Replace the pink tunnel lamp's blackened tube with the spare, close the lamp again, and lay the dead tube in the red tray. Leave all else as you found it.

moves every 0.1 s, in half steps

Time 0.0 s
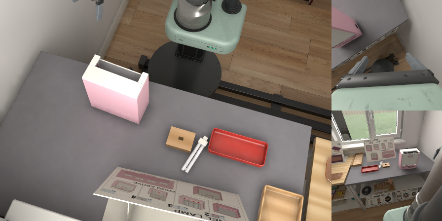C564 R440748462488598482427503569110e531675504

R500500500500500500475
R502498493499494501500
R503494483497486503500
R507488463494472503500
R511484441491454505500
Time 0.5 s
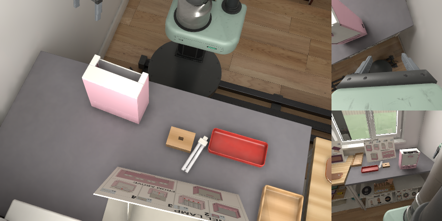C564 R442746455489597477417503555085e531675503

R515480426487442507500
R520474419486436505500
R521474417484432504500
R522474414483432502500
R523474416483432499500
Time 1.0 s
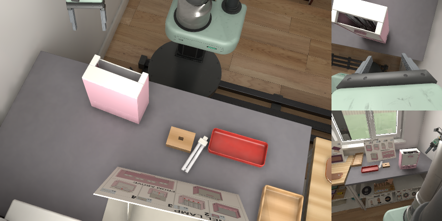C564 R447739433505592461400503495085e525676498

R524474417483432499500
R524474417483432497500
R526474419483430494500
R524476420485432492500
R524474423486432491500
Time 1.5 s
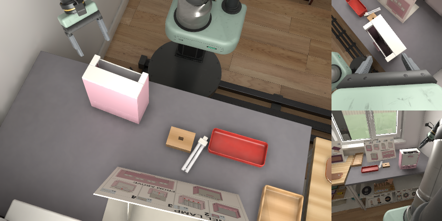C564 R454732410536585461425502434085e510682484

R524474426486434488500
R521478431488440490500
R516482447492452491500
R511488465496468493500
R506494483496484496500
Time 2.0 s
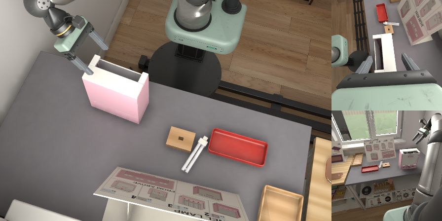C564 R459727396557579476461500408085e493697468

R503498494
hold
hold
hold
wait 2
R506512497
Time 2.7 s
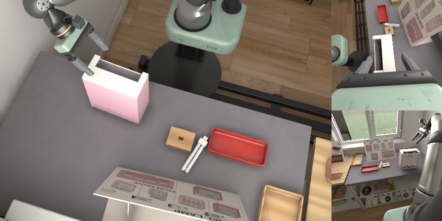C564 R459727396557578476462499408085e493698467

R510528493
R517548489501498499500
R525564485
R532568484
R532562487
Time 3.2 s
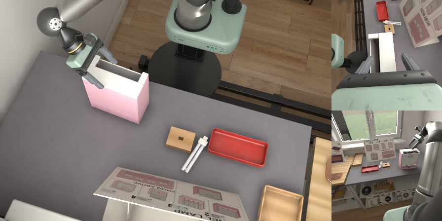C564 R465742392558578477463500407085e497695468

R524548488
R519530491
R510514496
hold
hold
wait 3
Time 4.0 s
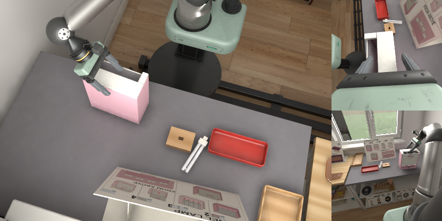C564 R469748391558578477463500407085e499694467

hold
R500500500500500500460
R500500500500500500460
R500500500500500500460
R500500500500500500460
R499500499500500500490
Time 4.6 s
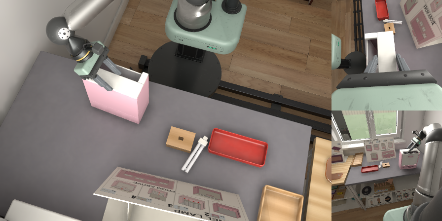C564 R469748391558578477463500407052e499694468

R499500499500500500490
R499492499500500500490
R499480499
R494456500
R487442501
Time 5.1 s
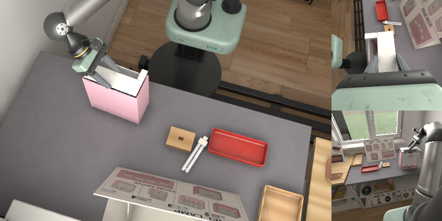C564 R468742391558578477463500407052e499694468

R464448506
R434470512
R427490513
R446498509
R472498505
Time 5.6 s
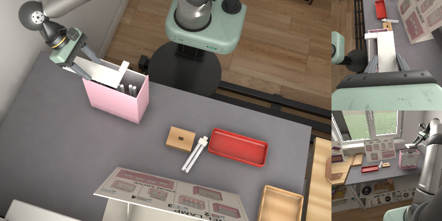C564 R453736393558578477463500407052e489703464

hold
hold
hold
hold
hold
R491500503500508500500
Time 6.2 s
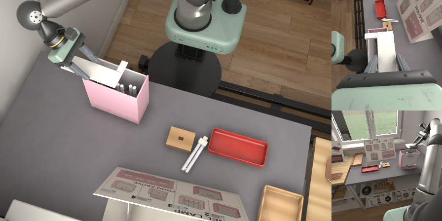C564 R453736393558578477463500407052e488704464

R481500504500520500500
R466500507500540500500
R450500511501556501500
R440498515500566500500
R436500516500570500500
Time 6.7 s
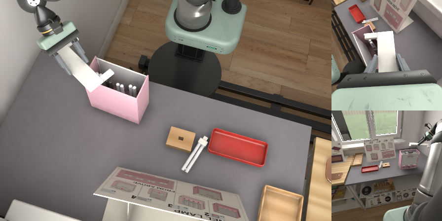C564 R440736396541578453424501435052e491697472

R434498517500572500500
R431500517501572501500
R431508520501572501500
R434524520499570501500
R447562516499558501500
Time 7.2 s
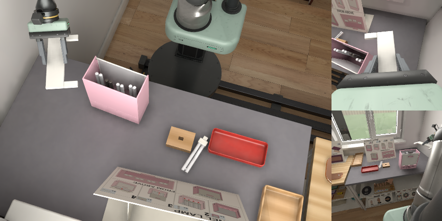C564 R422740401503578437400501497052e500689478

R461600511501542501500
R477618508501524501500
R493620504
R499624501500502500500
R500622500e464524490
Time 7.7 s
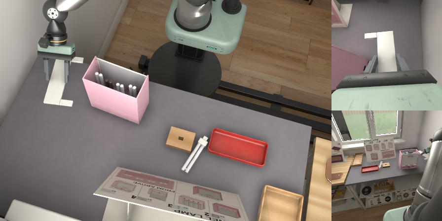C564 R418773403493578438401501513052e498691476

R500614500e461528490
R500602500e462528489
R503578500e471524489
R501554501e479518492
R500536500e483514497
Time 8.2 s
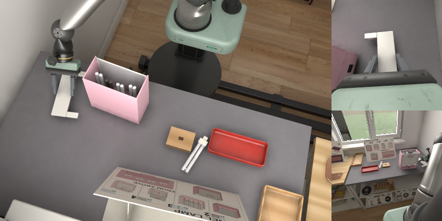C564 R418795403493578438401501512052e489698473

R500528500e487510498
Re493506498
R500504500
hold
R500500500
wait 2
R500500500501500499514
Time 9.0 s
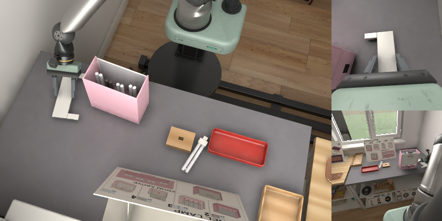C564 R418798403493578438401500512052e487699473

hold
hold
hold
R501492499
R501480499
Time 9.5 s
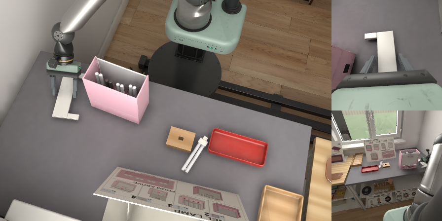C564 R418797403493578438401501513066e487699473

R503454500499502501500
R504426499
R506404500500504500500
R507392499
R507384499500504500500
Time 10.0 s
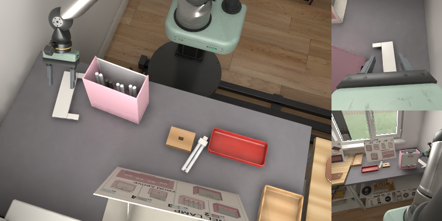C564 R419776402491578438401501515066e497691476

R507384499500504500500
R517388498500504500500
R536396494500506500500
R558416489500510500500
R585444486500512500500
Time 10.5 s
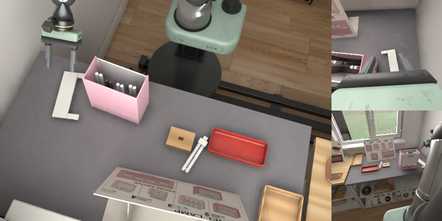C564 R427747401487578439402500521066e512683482

R602468484499514501500
R610486483499514501500
R607498483499514499500
R600506484500514500500
R578510487500510500500
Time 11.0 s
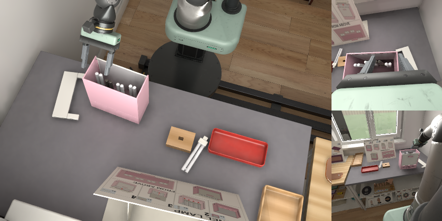C564 R456743397478577440406500534066e530676495

R550514492500506500500
R524514497
hold
hold
hold
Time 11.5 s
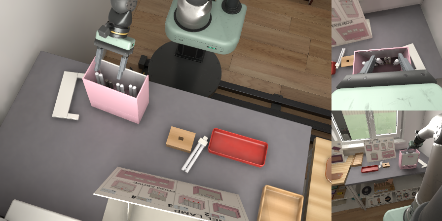C564 R463745396476577441407500537066e533675497

hold
hold
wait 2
R499512499500500500463
R499522499
R499530499
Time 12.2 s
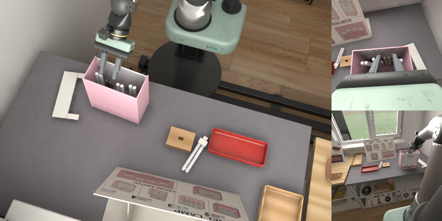C564 R463748395477577441407500537029e533676496

R500532500497500500500
R500534500
R500534500
R500528500
R500524500
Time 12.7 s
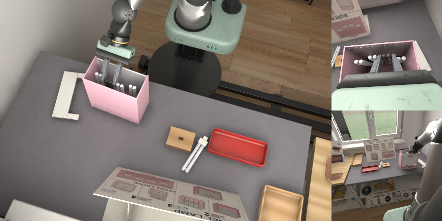C564 R463757395477576440407501537029e531676494

R500512500
R500504500
hold
hold
hold
R500500500500500500471
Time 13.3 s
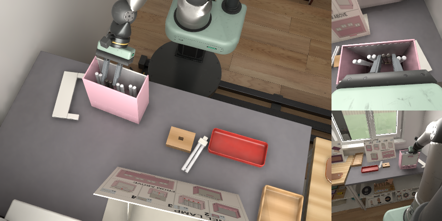C564 R463758395477576440407501537029e531676493

hold
hold
hold
R500492500
R500480500
R500456500
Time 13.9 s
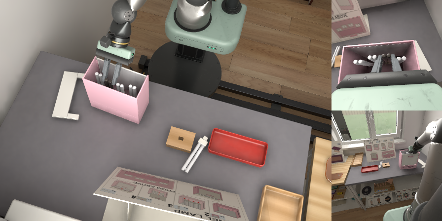C564 R463756395477576440407501537024e531676494

R500440500
R500418500
R500396500
R500386500
R500382500
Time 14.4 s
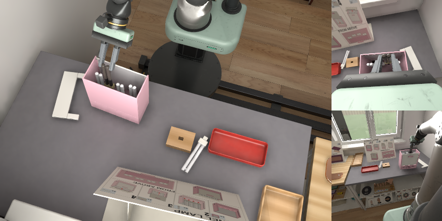C564 R463732395477576440407500537024e534675499

R507388496501492504500
R522396491504480510500
R539422483505466517500
R556462475506450524500
R568490470506438530500
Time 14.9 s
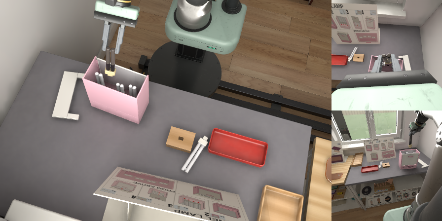C564 R471709392482576438402487512024e535675500

R572500469506436533500
R569504471504438534500
R569508471503438533500
R566514474502438531500
R563520474500436533500
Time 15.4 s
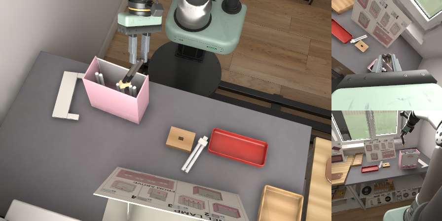C564 R490710384497576435421458455024e537675501

R562526475499436534500
R559530478496438534500
R557532479495438532500
R556534478495438532500
R556538478492438532500
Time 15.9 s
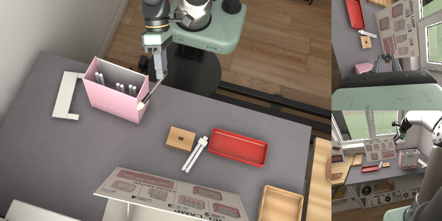C564 R507719378513575435477438425024e537675498

R557540479490436534500
R543532485493452525500
R520514492497478511500
R503502500
hold
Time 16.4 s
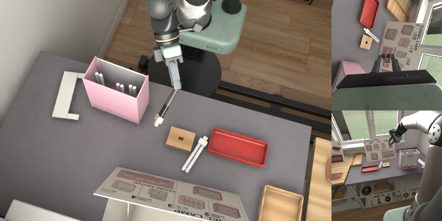C564 R516725374522574437514434427024e536675495

hold
hold
R523520492494472514500
R546540485488446528500
R552548479485440531500
R553546481483438529500
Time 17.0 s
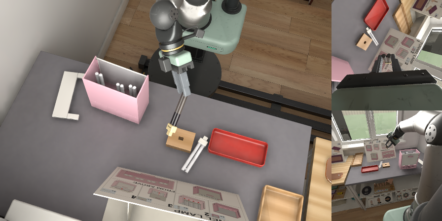C564 R523732371529574439546433442024e536676492

R554550482483438529500
R553550484481438529500
R552548482479438528500
R552548482478438526500
R552550482475438526500
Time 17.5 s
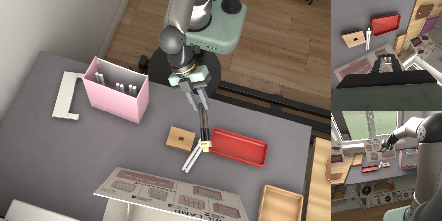C564 R538746366544573448584446494024e533678482

R552550482474438525500
R552548482474438525500
R550548483472438523500
R551548485471438522500
R550550483471440519500
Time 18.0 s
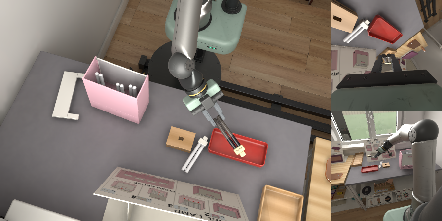C564 R552759362556572459578472556024e530683469

R551552485471440519500
R549556485470442517500
R540572487474452513500
R529584490481466509500
R514568495490482504500
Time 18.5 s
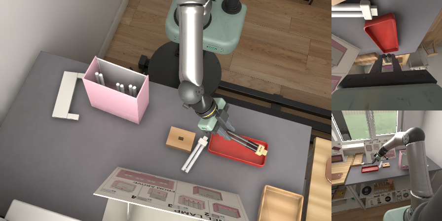C564 R564776358563572470546497589024e525692455

R504542499496494501500
R500520500
hold
hold
hold
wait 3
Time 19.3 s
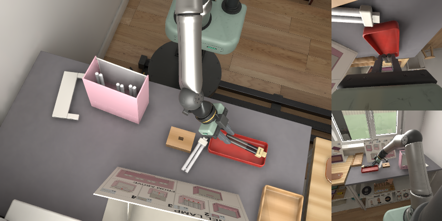C564 R565784358563572471541501591024e524694452

R497508500499500496500
R496520498496500490500
R493538498495500486500
R493550498493500484500
R496546498495500488500
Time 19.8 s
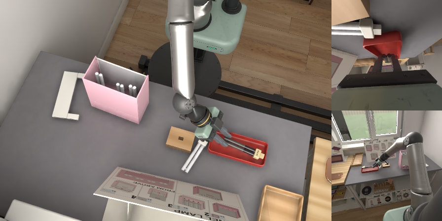C564 R564791357570564468541500591024e517699448

R499536501
R500526500
R499518499
R500508500
hold
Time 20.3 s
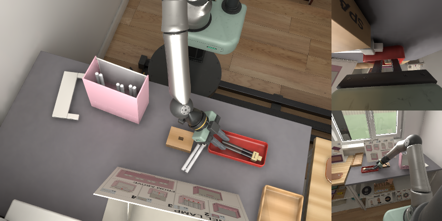C564 R564798357571563468541500591024e514703445

hold
hold
R500500500500500500510
R500500500500500500508
hold
hold
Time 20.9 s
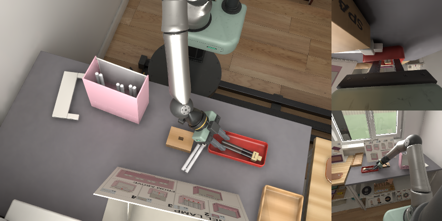C564 R564798357571563468541500591032e514703445

R497492500500496503500
R496480501503492506500
R496456501507484516500
R494426503509474527500
R487412501510466537500
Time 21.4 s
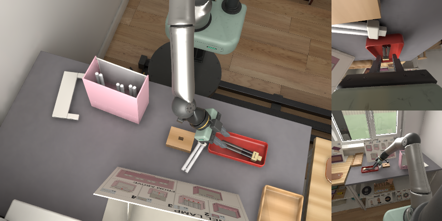C564 R562788358566572479529501596032e521699447

R479416498511460547500
R469434493508456553500
R462460489502452555500
R458484484498452557500
R458496479494452555500
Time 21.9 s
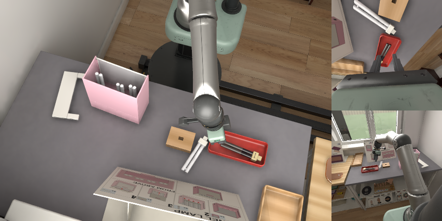C564 R554773355527596503487501599032e534700443

R456500476488452555500
R456502473484452553500
R456500470477452552500
R456500467473452550500
R459496467469452546500
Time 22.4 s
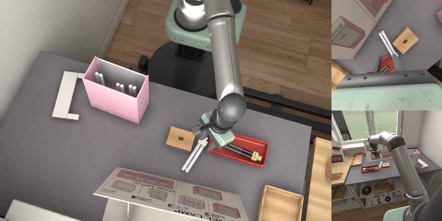C564 R541773348480597486445500583032e543699444

R460498466464452544500
R464514468465456538500
R474544472466460528500
R484558480474470519500
R496550493
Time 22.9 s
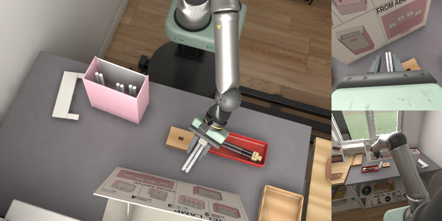C564 R533780340464578449418500557032e548694451

R501532499497496503500
R500516500
hold
hold
hold
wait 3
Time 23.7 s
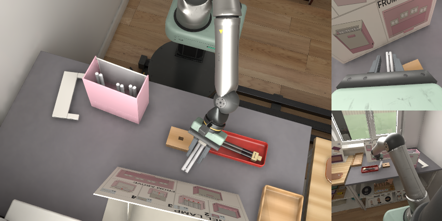C564 R533784339464577447417500556032e550695450

R493506496500498500505
R485518490
R478536482
R478550479
R484550485
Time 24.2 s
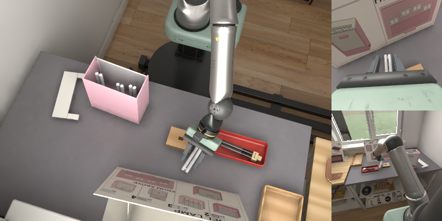C564 R529790337465577447417500555037e549699445

R492542494
R500532500
R500522500499498501500
hold
R500504500
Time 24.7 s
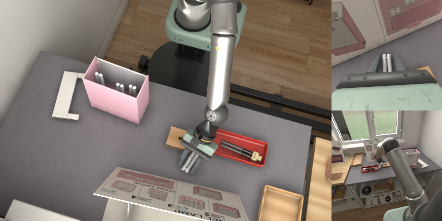C564 R528799335465576446416500554037e550702441

hold
hold
hold
R500500500500500500462
hold
hold
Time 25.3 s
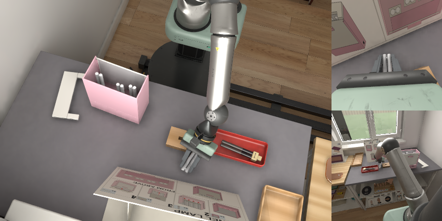C564 R528799335465576446416500555024e551702441

hold
R500492500
R500476500
R503458506501504499500
R508446514501510499500
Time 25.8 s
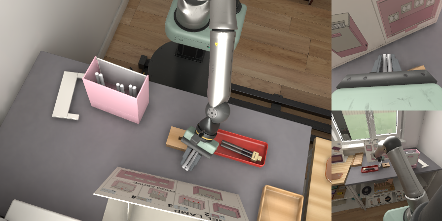C564 R528792336464577447418500557024e549700443

R521452532500528500500e532480528
R539476559500552500500
R552496580500568500500
R553500587501572501500
R556502590501574501500
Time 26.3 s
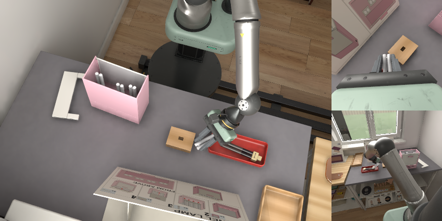C564 R540787355442577473458500591024e562698449

R559502590501574501500
R559502590501574501500
R560502591501574499500
R559506587501570499500
R555514577501564501500
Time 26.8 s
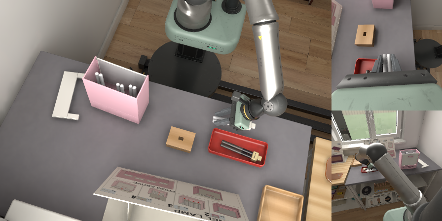C564 R556788379438577515524501597024e573702449

R542528557501548501500
R520540528501524499500e519522488
R505544509501508499500e515520486
R501540501
R500526500
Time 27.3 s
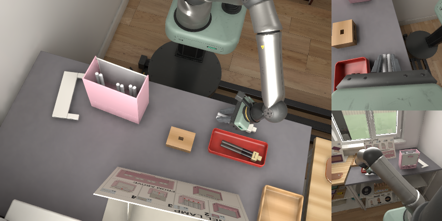C564 R560798385441577526540500592024e577707446

R500512500
R500502500
hold
hold
R500500500500500500512
hold
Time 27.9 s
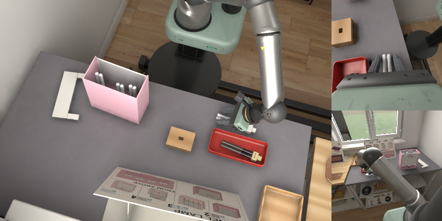C564 R560799384441577525539500592036e577708445

hold
hold
R500500500499500496500
R500500500496500490500
R500500500490500477500
R501500499483500461500
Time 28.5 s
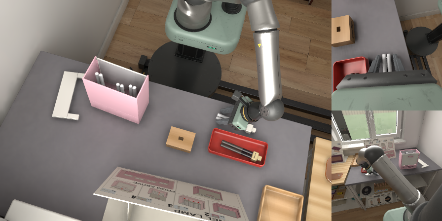C564 R560799384448583522539500592036e574704447

R501500499478500450500
R504500499475500441500
R506498497475500438500
R506498497474500437500
R506500497473500438500
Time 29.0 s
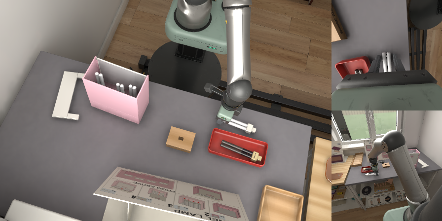C564 R561799384499600501539499592036e553689458

R503500500473500438500
R503500500474500437500
R500500500474500437500e406500505
R497500500474500440500
R497498500475500444500
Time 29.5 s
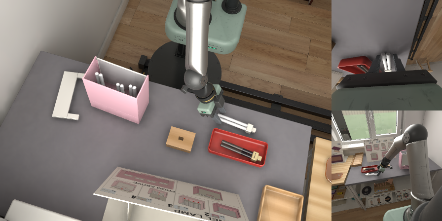C564 R562799384553582477539500592036e528687461

R496498498479500454500
R499498499487500468500
R500498500494500481500
hold
hold
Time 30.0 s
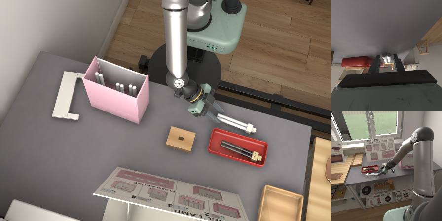C564 R561799384571563469540500592036e515692459

hold
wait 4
R500500500500500500464
hold
hold
hold
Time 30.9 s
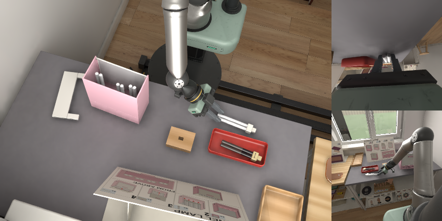C564 R561799384572562469540500592024e515692459

R500492500
R500478500
R497456500501502499500
R494432500506508497500
R487418501514522495500
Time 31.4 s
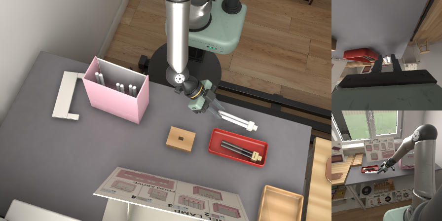C564 R560789384571563468542498590024e519687465

R477416499526540490500
R469420499532552484500
R467424500535556481500
R466428502533558480500
R467430500532556479500
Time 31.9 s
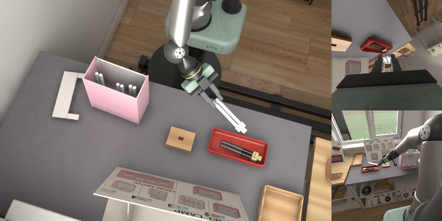C564 R552767384562564455576467556024e530678484

R466430502532556479500
R466428502531558477500
R466426502529558476500
R467428500528558474500
R466430502526558473500
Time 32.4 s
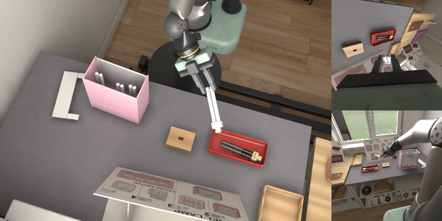C564 R543748385548567443580440497024e538675499

R466428502525558471500
R465430500522558471500
R463432501521558470500
R462436503520560468500
R457444504518560470500
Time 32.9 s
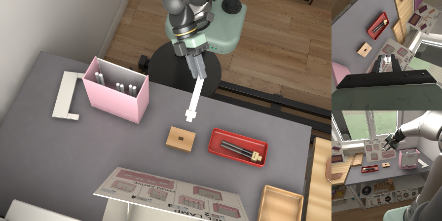C564 R533728385532569435544428446024e544674508

R453450505517560468500
R447456505515558467500
R443464506514558468500
R440470506513560466500
R439474508510560466500
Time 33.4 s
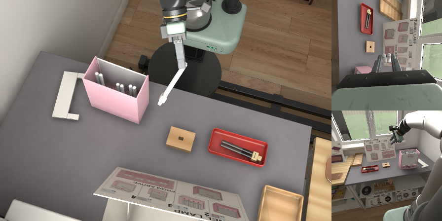C564 R520718387518571432491432427024e546675510

R435480509508560468500
R430482510507562466500
R427488510507560466500
R426492511504560466500
R425494510503560468500
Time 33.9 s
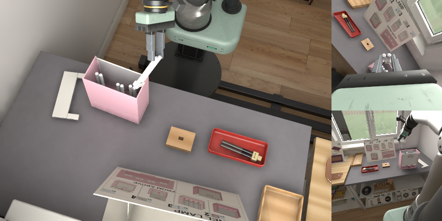C564 R498713390500573432428453449024e545674508

R423496511501560469500
R420502511500562467500
R422502513497562467500
R420500514497560467500
R422500513495558469500
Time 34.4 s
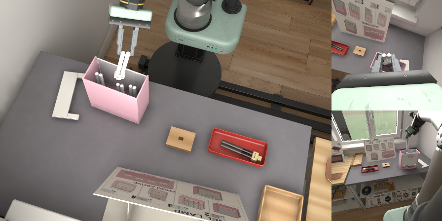C564 R476712393485576436402481501024e539675503

R429502512494556473500
R444502511494546479500
R463500507496530487500
R480500502499516493500
R494500500
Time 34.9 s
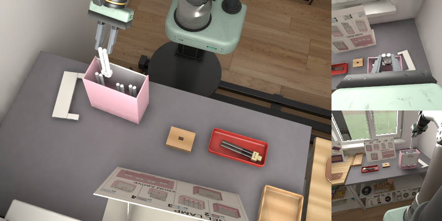C564 R463713396476577441407499537024e535675500

R500500500
R500500500
hold
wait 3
R500510500
R501526499
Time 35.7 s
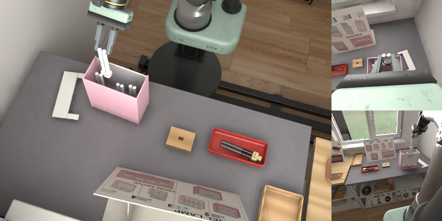C564 R463715396476577441407499537024e534675500

R501550499
R500570500
R500588500
R500598500
R500592500
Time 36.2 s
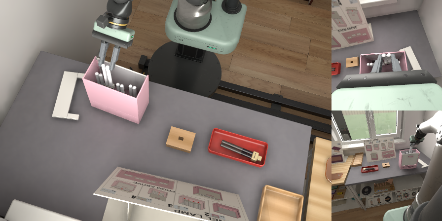C564 R463734395476577440407499537024e534675499

R499580501
R499562501
R500548500
R501538501
R500528500
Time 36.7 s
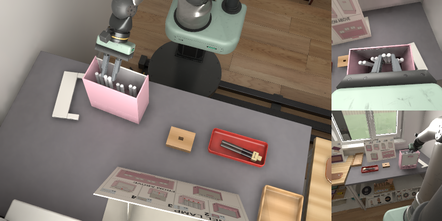C564 R463752395476577441407499537024e530676497

R500514500
hold
hold
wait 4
R501504501
R501510501
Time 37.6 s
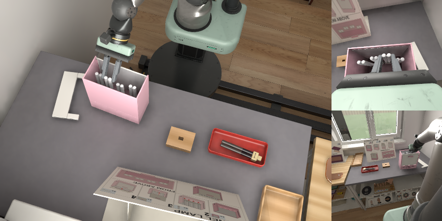C564 R463753395476577441407499537024e530676497

R500512500
R500512500
hold
hold
hold
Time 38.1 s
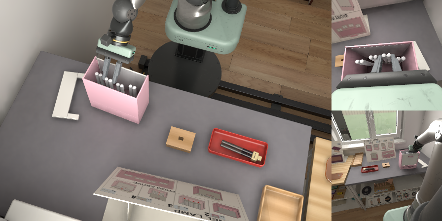C564 R463755396476577441407499537024e529676496

R500508500
R500516500
R499520499
R499518499
R499522499
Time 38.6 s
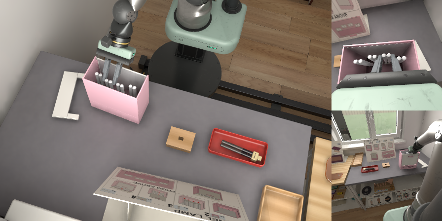C564 R463757395476576440407499537024e528676495

R500526500
hold
hold
R500518500
R500512500
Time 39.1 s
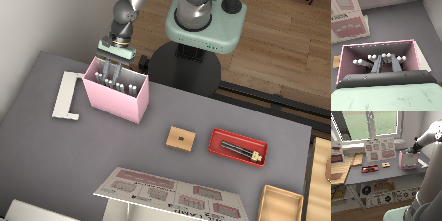C564 R463757395475575439407499537024e529676496

R501508501
R501504501
hold
hold
R500502500501500499510
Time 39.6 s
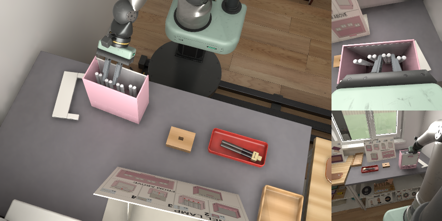C564 R463757396475576440407499537024e529676496

R500502500501500499505
hold
hold
R500498500
R500488500
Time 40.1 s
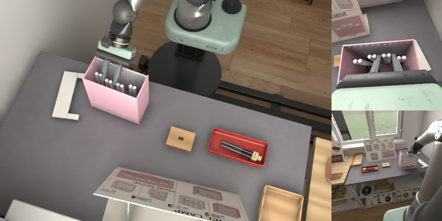C564 R463757396476577441407500537029e528676495

R500472500
R500456500
R494448503
R467448514500494500500
R435456530501490499500
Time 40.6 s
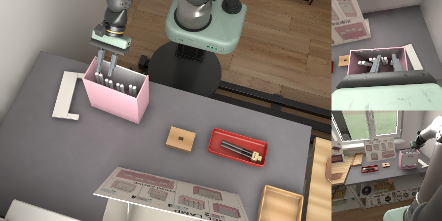C564 R460746397477577440406499535029e531675498

R411476542501486499500
R402494545501482499500
R398508546501482499500e428516490
R401516546500484500500
R408540545500486500500
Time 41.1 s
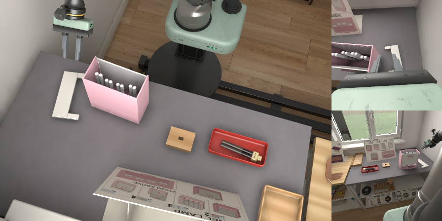C564 R431745411488578438402500519029e514679495

R425568534501488499500
R445592526500492500500
R464604517500494500500
R481604509
R491596505
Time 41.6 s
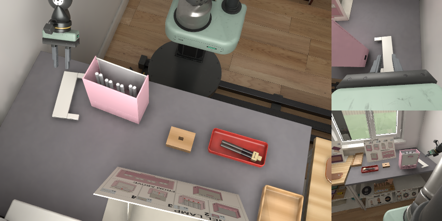C564 R420772416493578438401501513029e497687492

R497568503
R500542500
R503518500
R500506500
R500500500
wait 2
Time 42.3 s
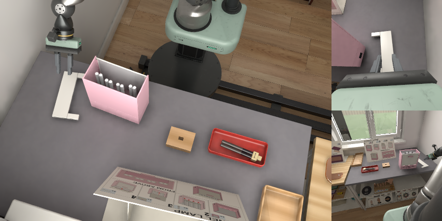C564 R420780416492578438401500513029e492689492

hold
hold
R499510493500498500540
R498522483500498500540
R495540469500500500536e472520490
R496552460
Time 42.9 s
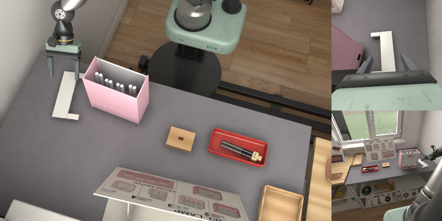C564 R419784412493578438401500512080e489692490

R492558459
R494552459499498501500
R495540469
R498526480
R499512490
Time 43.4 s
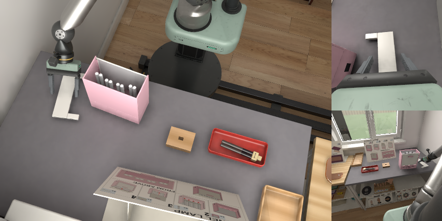C564 R418797403493578438401500512080e481699485

hold
hold
hold
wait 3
R500500500501500501460
R500500500501500501460
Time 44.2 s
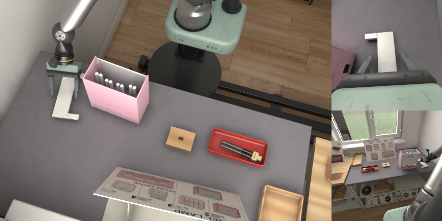C564 R418797402492578438401500512062e481699484

R500500500500500500460
R500502500500500500490
R500494500500500500490
R500480500500500500490
R500454500
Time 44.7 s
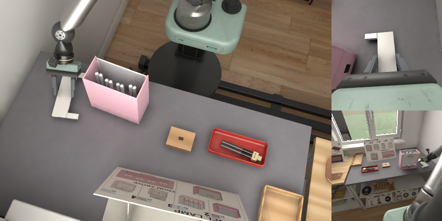C564 R418795403492578438401499512052e482699484

R501424499
R501402499
R500392500
R500386500
R500384500
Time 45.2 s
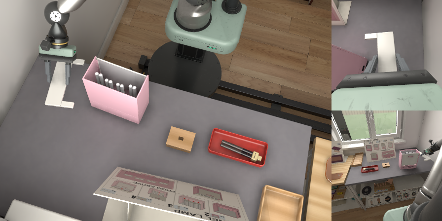C564 R418769403492578438401499512052e493690485

R501386499
R501386499500498500500
R519396494499486499500
R549414485499464499500e501498510
R573442479500446500500
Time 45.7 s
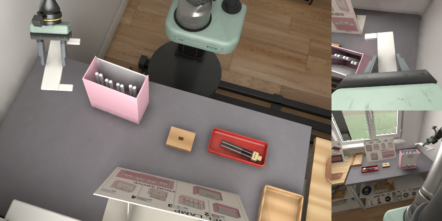C564 R423740401501578437400500499052e498687487

R587476476500436500500
R594498475500432500500
R596504477501430499500
R594502478500430497500
R594506478499430499500
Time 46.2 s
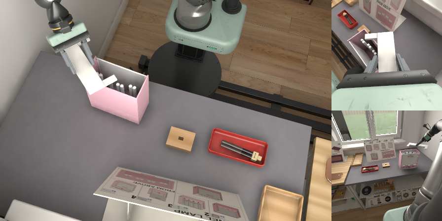C564 R448737395537578450420500440052e495690483

R590504479500432500500
R583504483501438499500
R564504487501450499500
R543502490500466500500
R523500495499482499500
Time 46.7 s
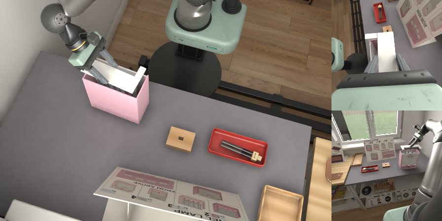C564 R468737391557579475460500408052e493695474

hold
hold
R500502500
hold
hold
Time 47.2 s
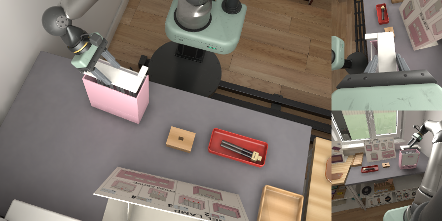C564 R469737391558578476463500407052e492695474

hold
hold
R500508500
R500520500
R500530500
R500532500501498501500
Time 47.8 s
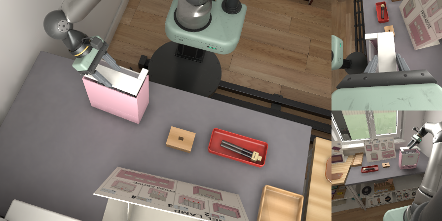C564 R469742391558578477463500407052e492695474

R500526500
R500520500
R500518500
R500514500
R500508500
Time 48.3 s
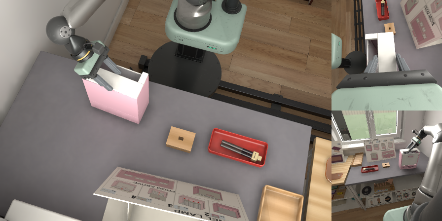C564 R469747391558578477463500407052e492695474

hold
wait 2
R500504500
R500506500
R500510500
R501516499
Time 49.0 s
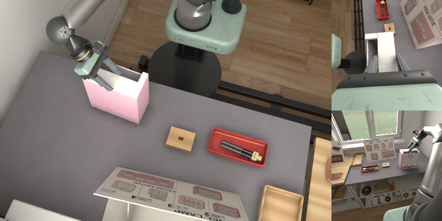C564 R469747391558578477463500407052e492695474

R501520499501500501500e496502504
R501524499
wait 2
R501516499
R501510499
R501506499
R500502500
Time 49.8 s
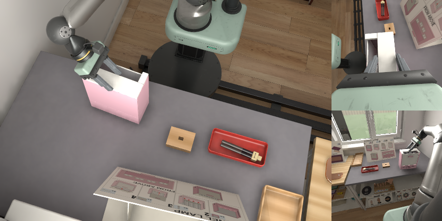C564 R469748391558578477463499407052e491695475

hold
hold
R500502500501500501533
hold
hold
hold
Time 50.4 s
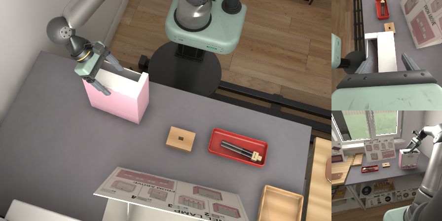C564 R469748391558578477463500407085e491695475

R501492499
R501482499
R496460501
R490434504
R484414507
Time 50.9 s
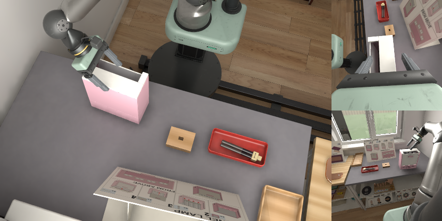C564 R468739391557579477463500407085e492695474

R476404509
R476418509
R483444508
R490466504
R491472503
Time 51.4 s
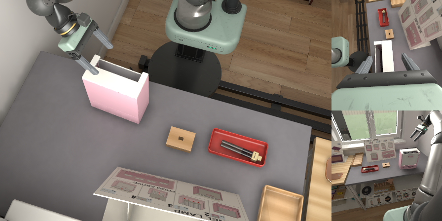C564 R463720393557579477463500407085e488700470

R493472501501500499500e478524488
R491472503e465534494
R491482503e459536503
R494490503e470526509
Re487510507
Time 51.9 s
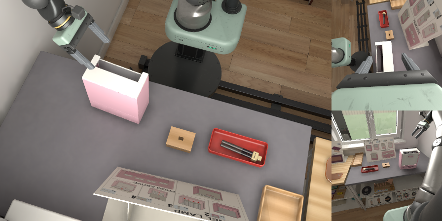C564 R461714394558579477463500407085e480707469

R501498501497500500500
hold
R500498500500500500500
R500500497
hold
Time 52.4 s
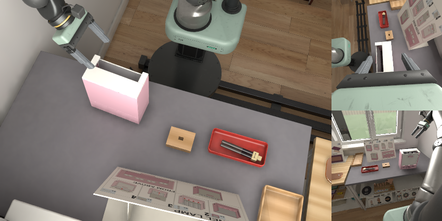C564 R461714394558578477463500407085e480707470

hold
hold
hold
hold
hold
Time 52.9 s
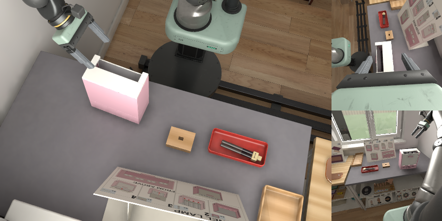C564 R461714394558578477463500407085e480707470

hold
hold
hold
hold
hold
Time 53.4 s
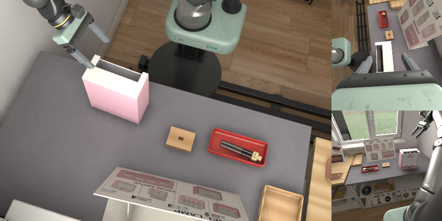C564 R461714394558578477463500407085e480707470

done
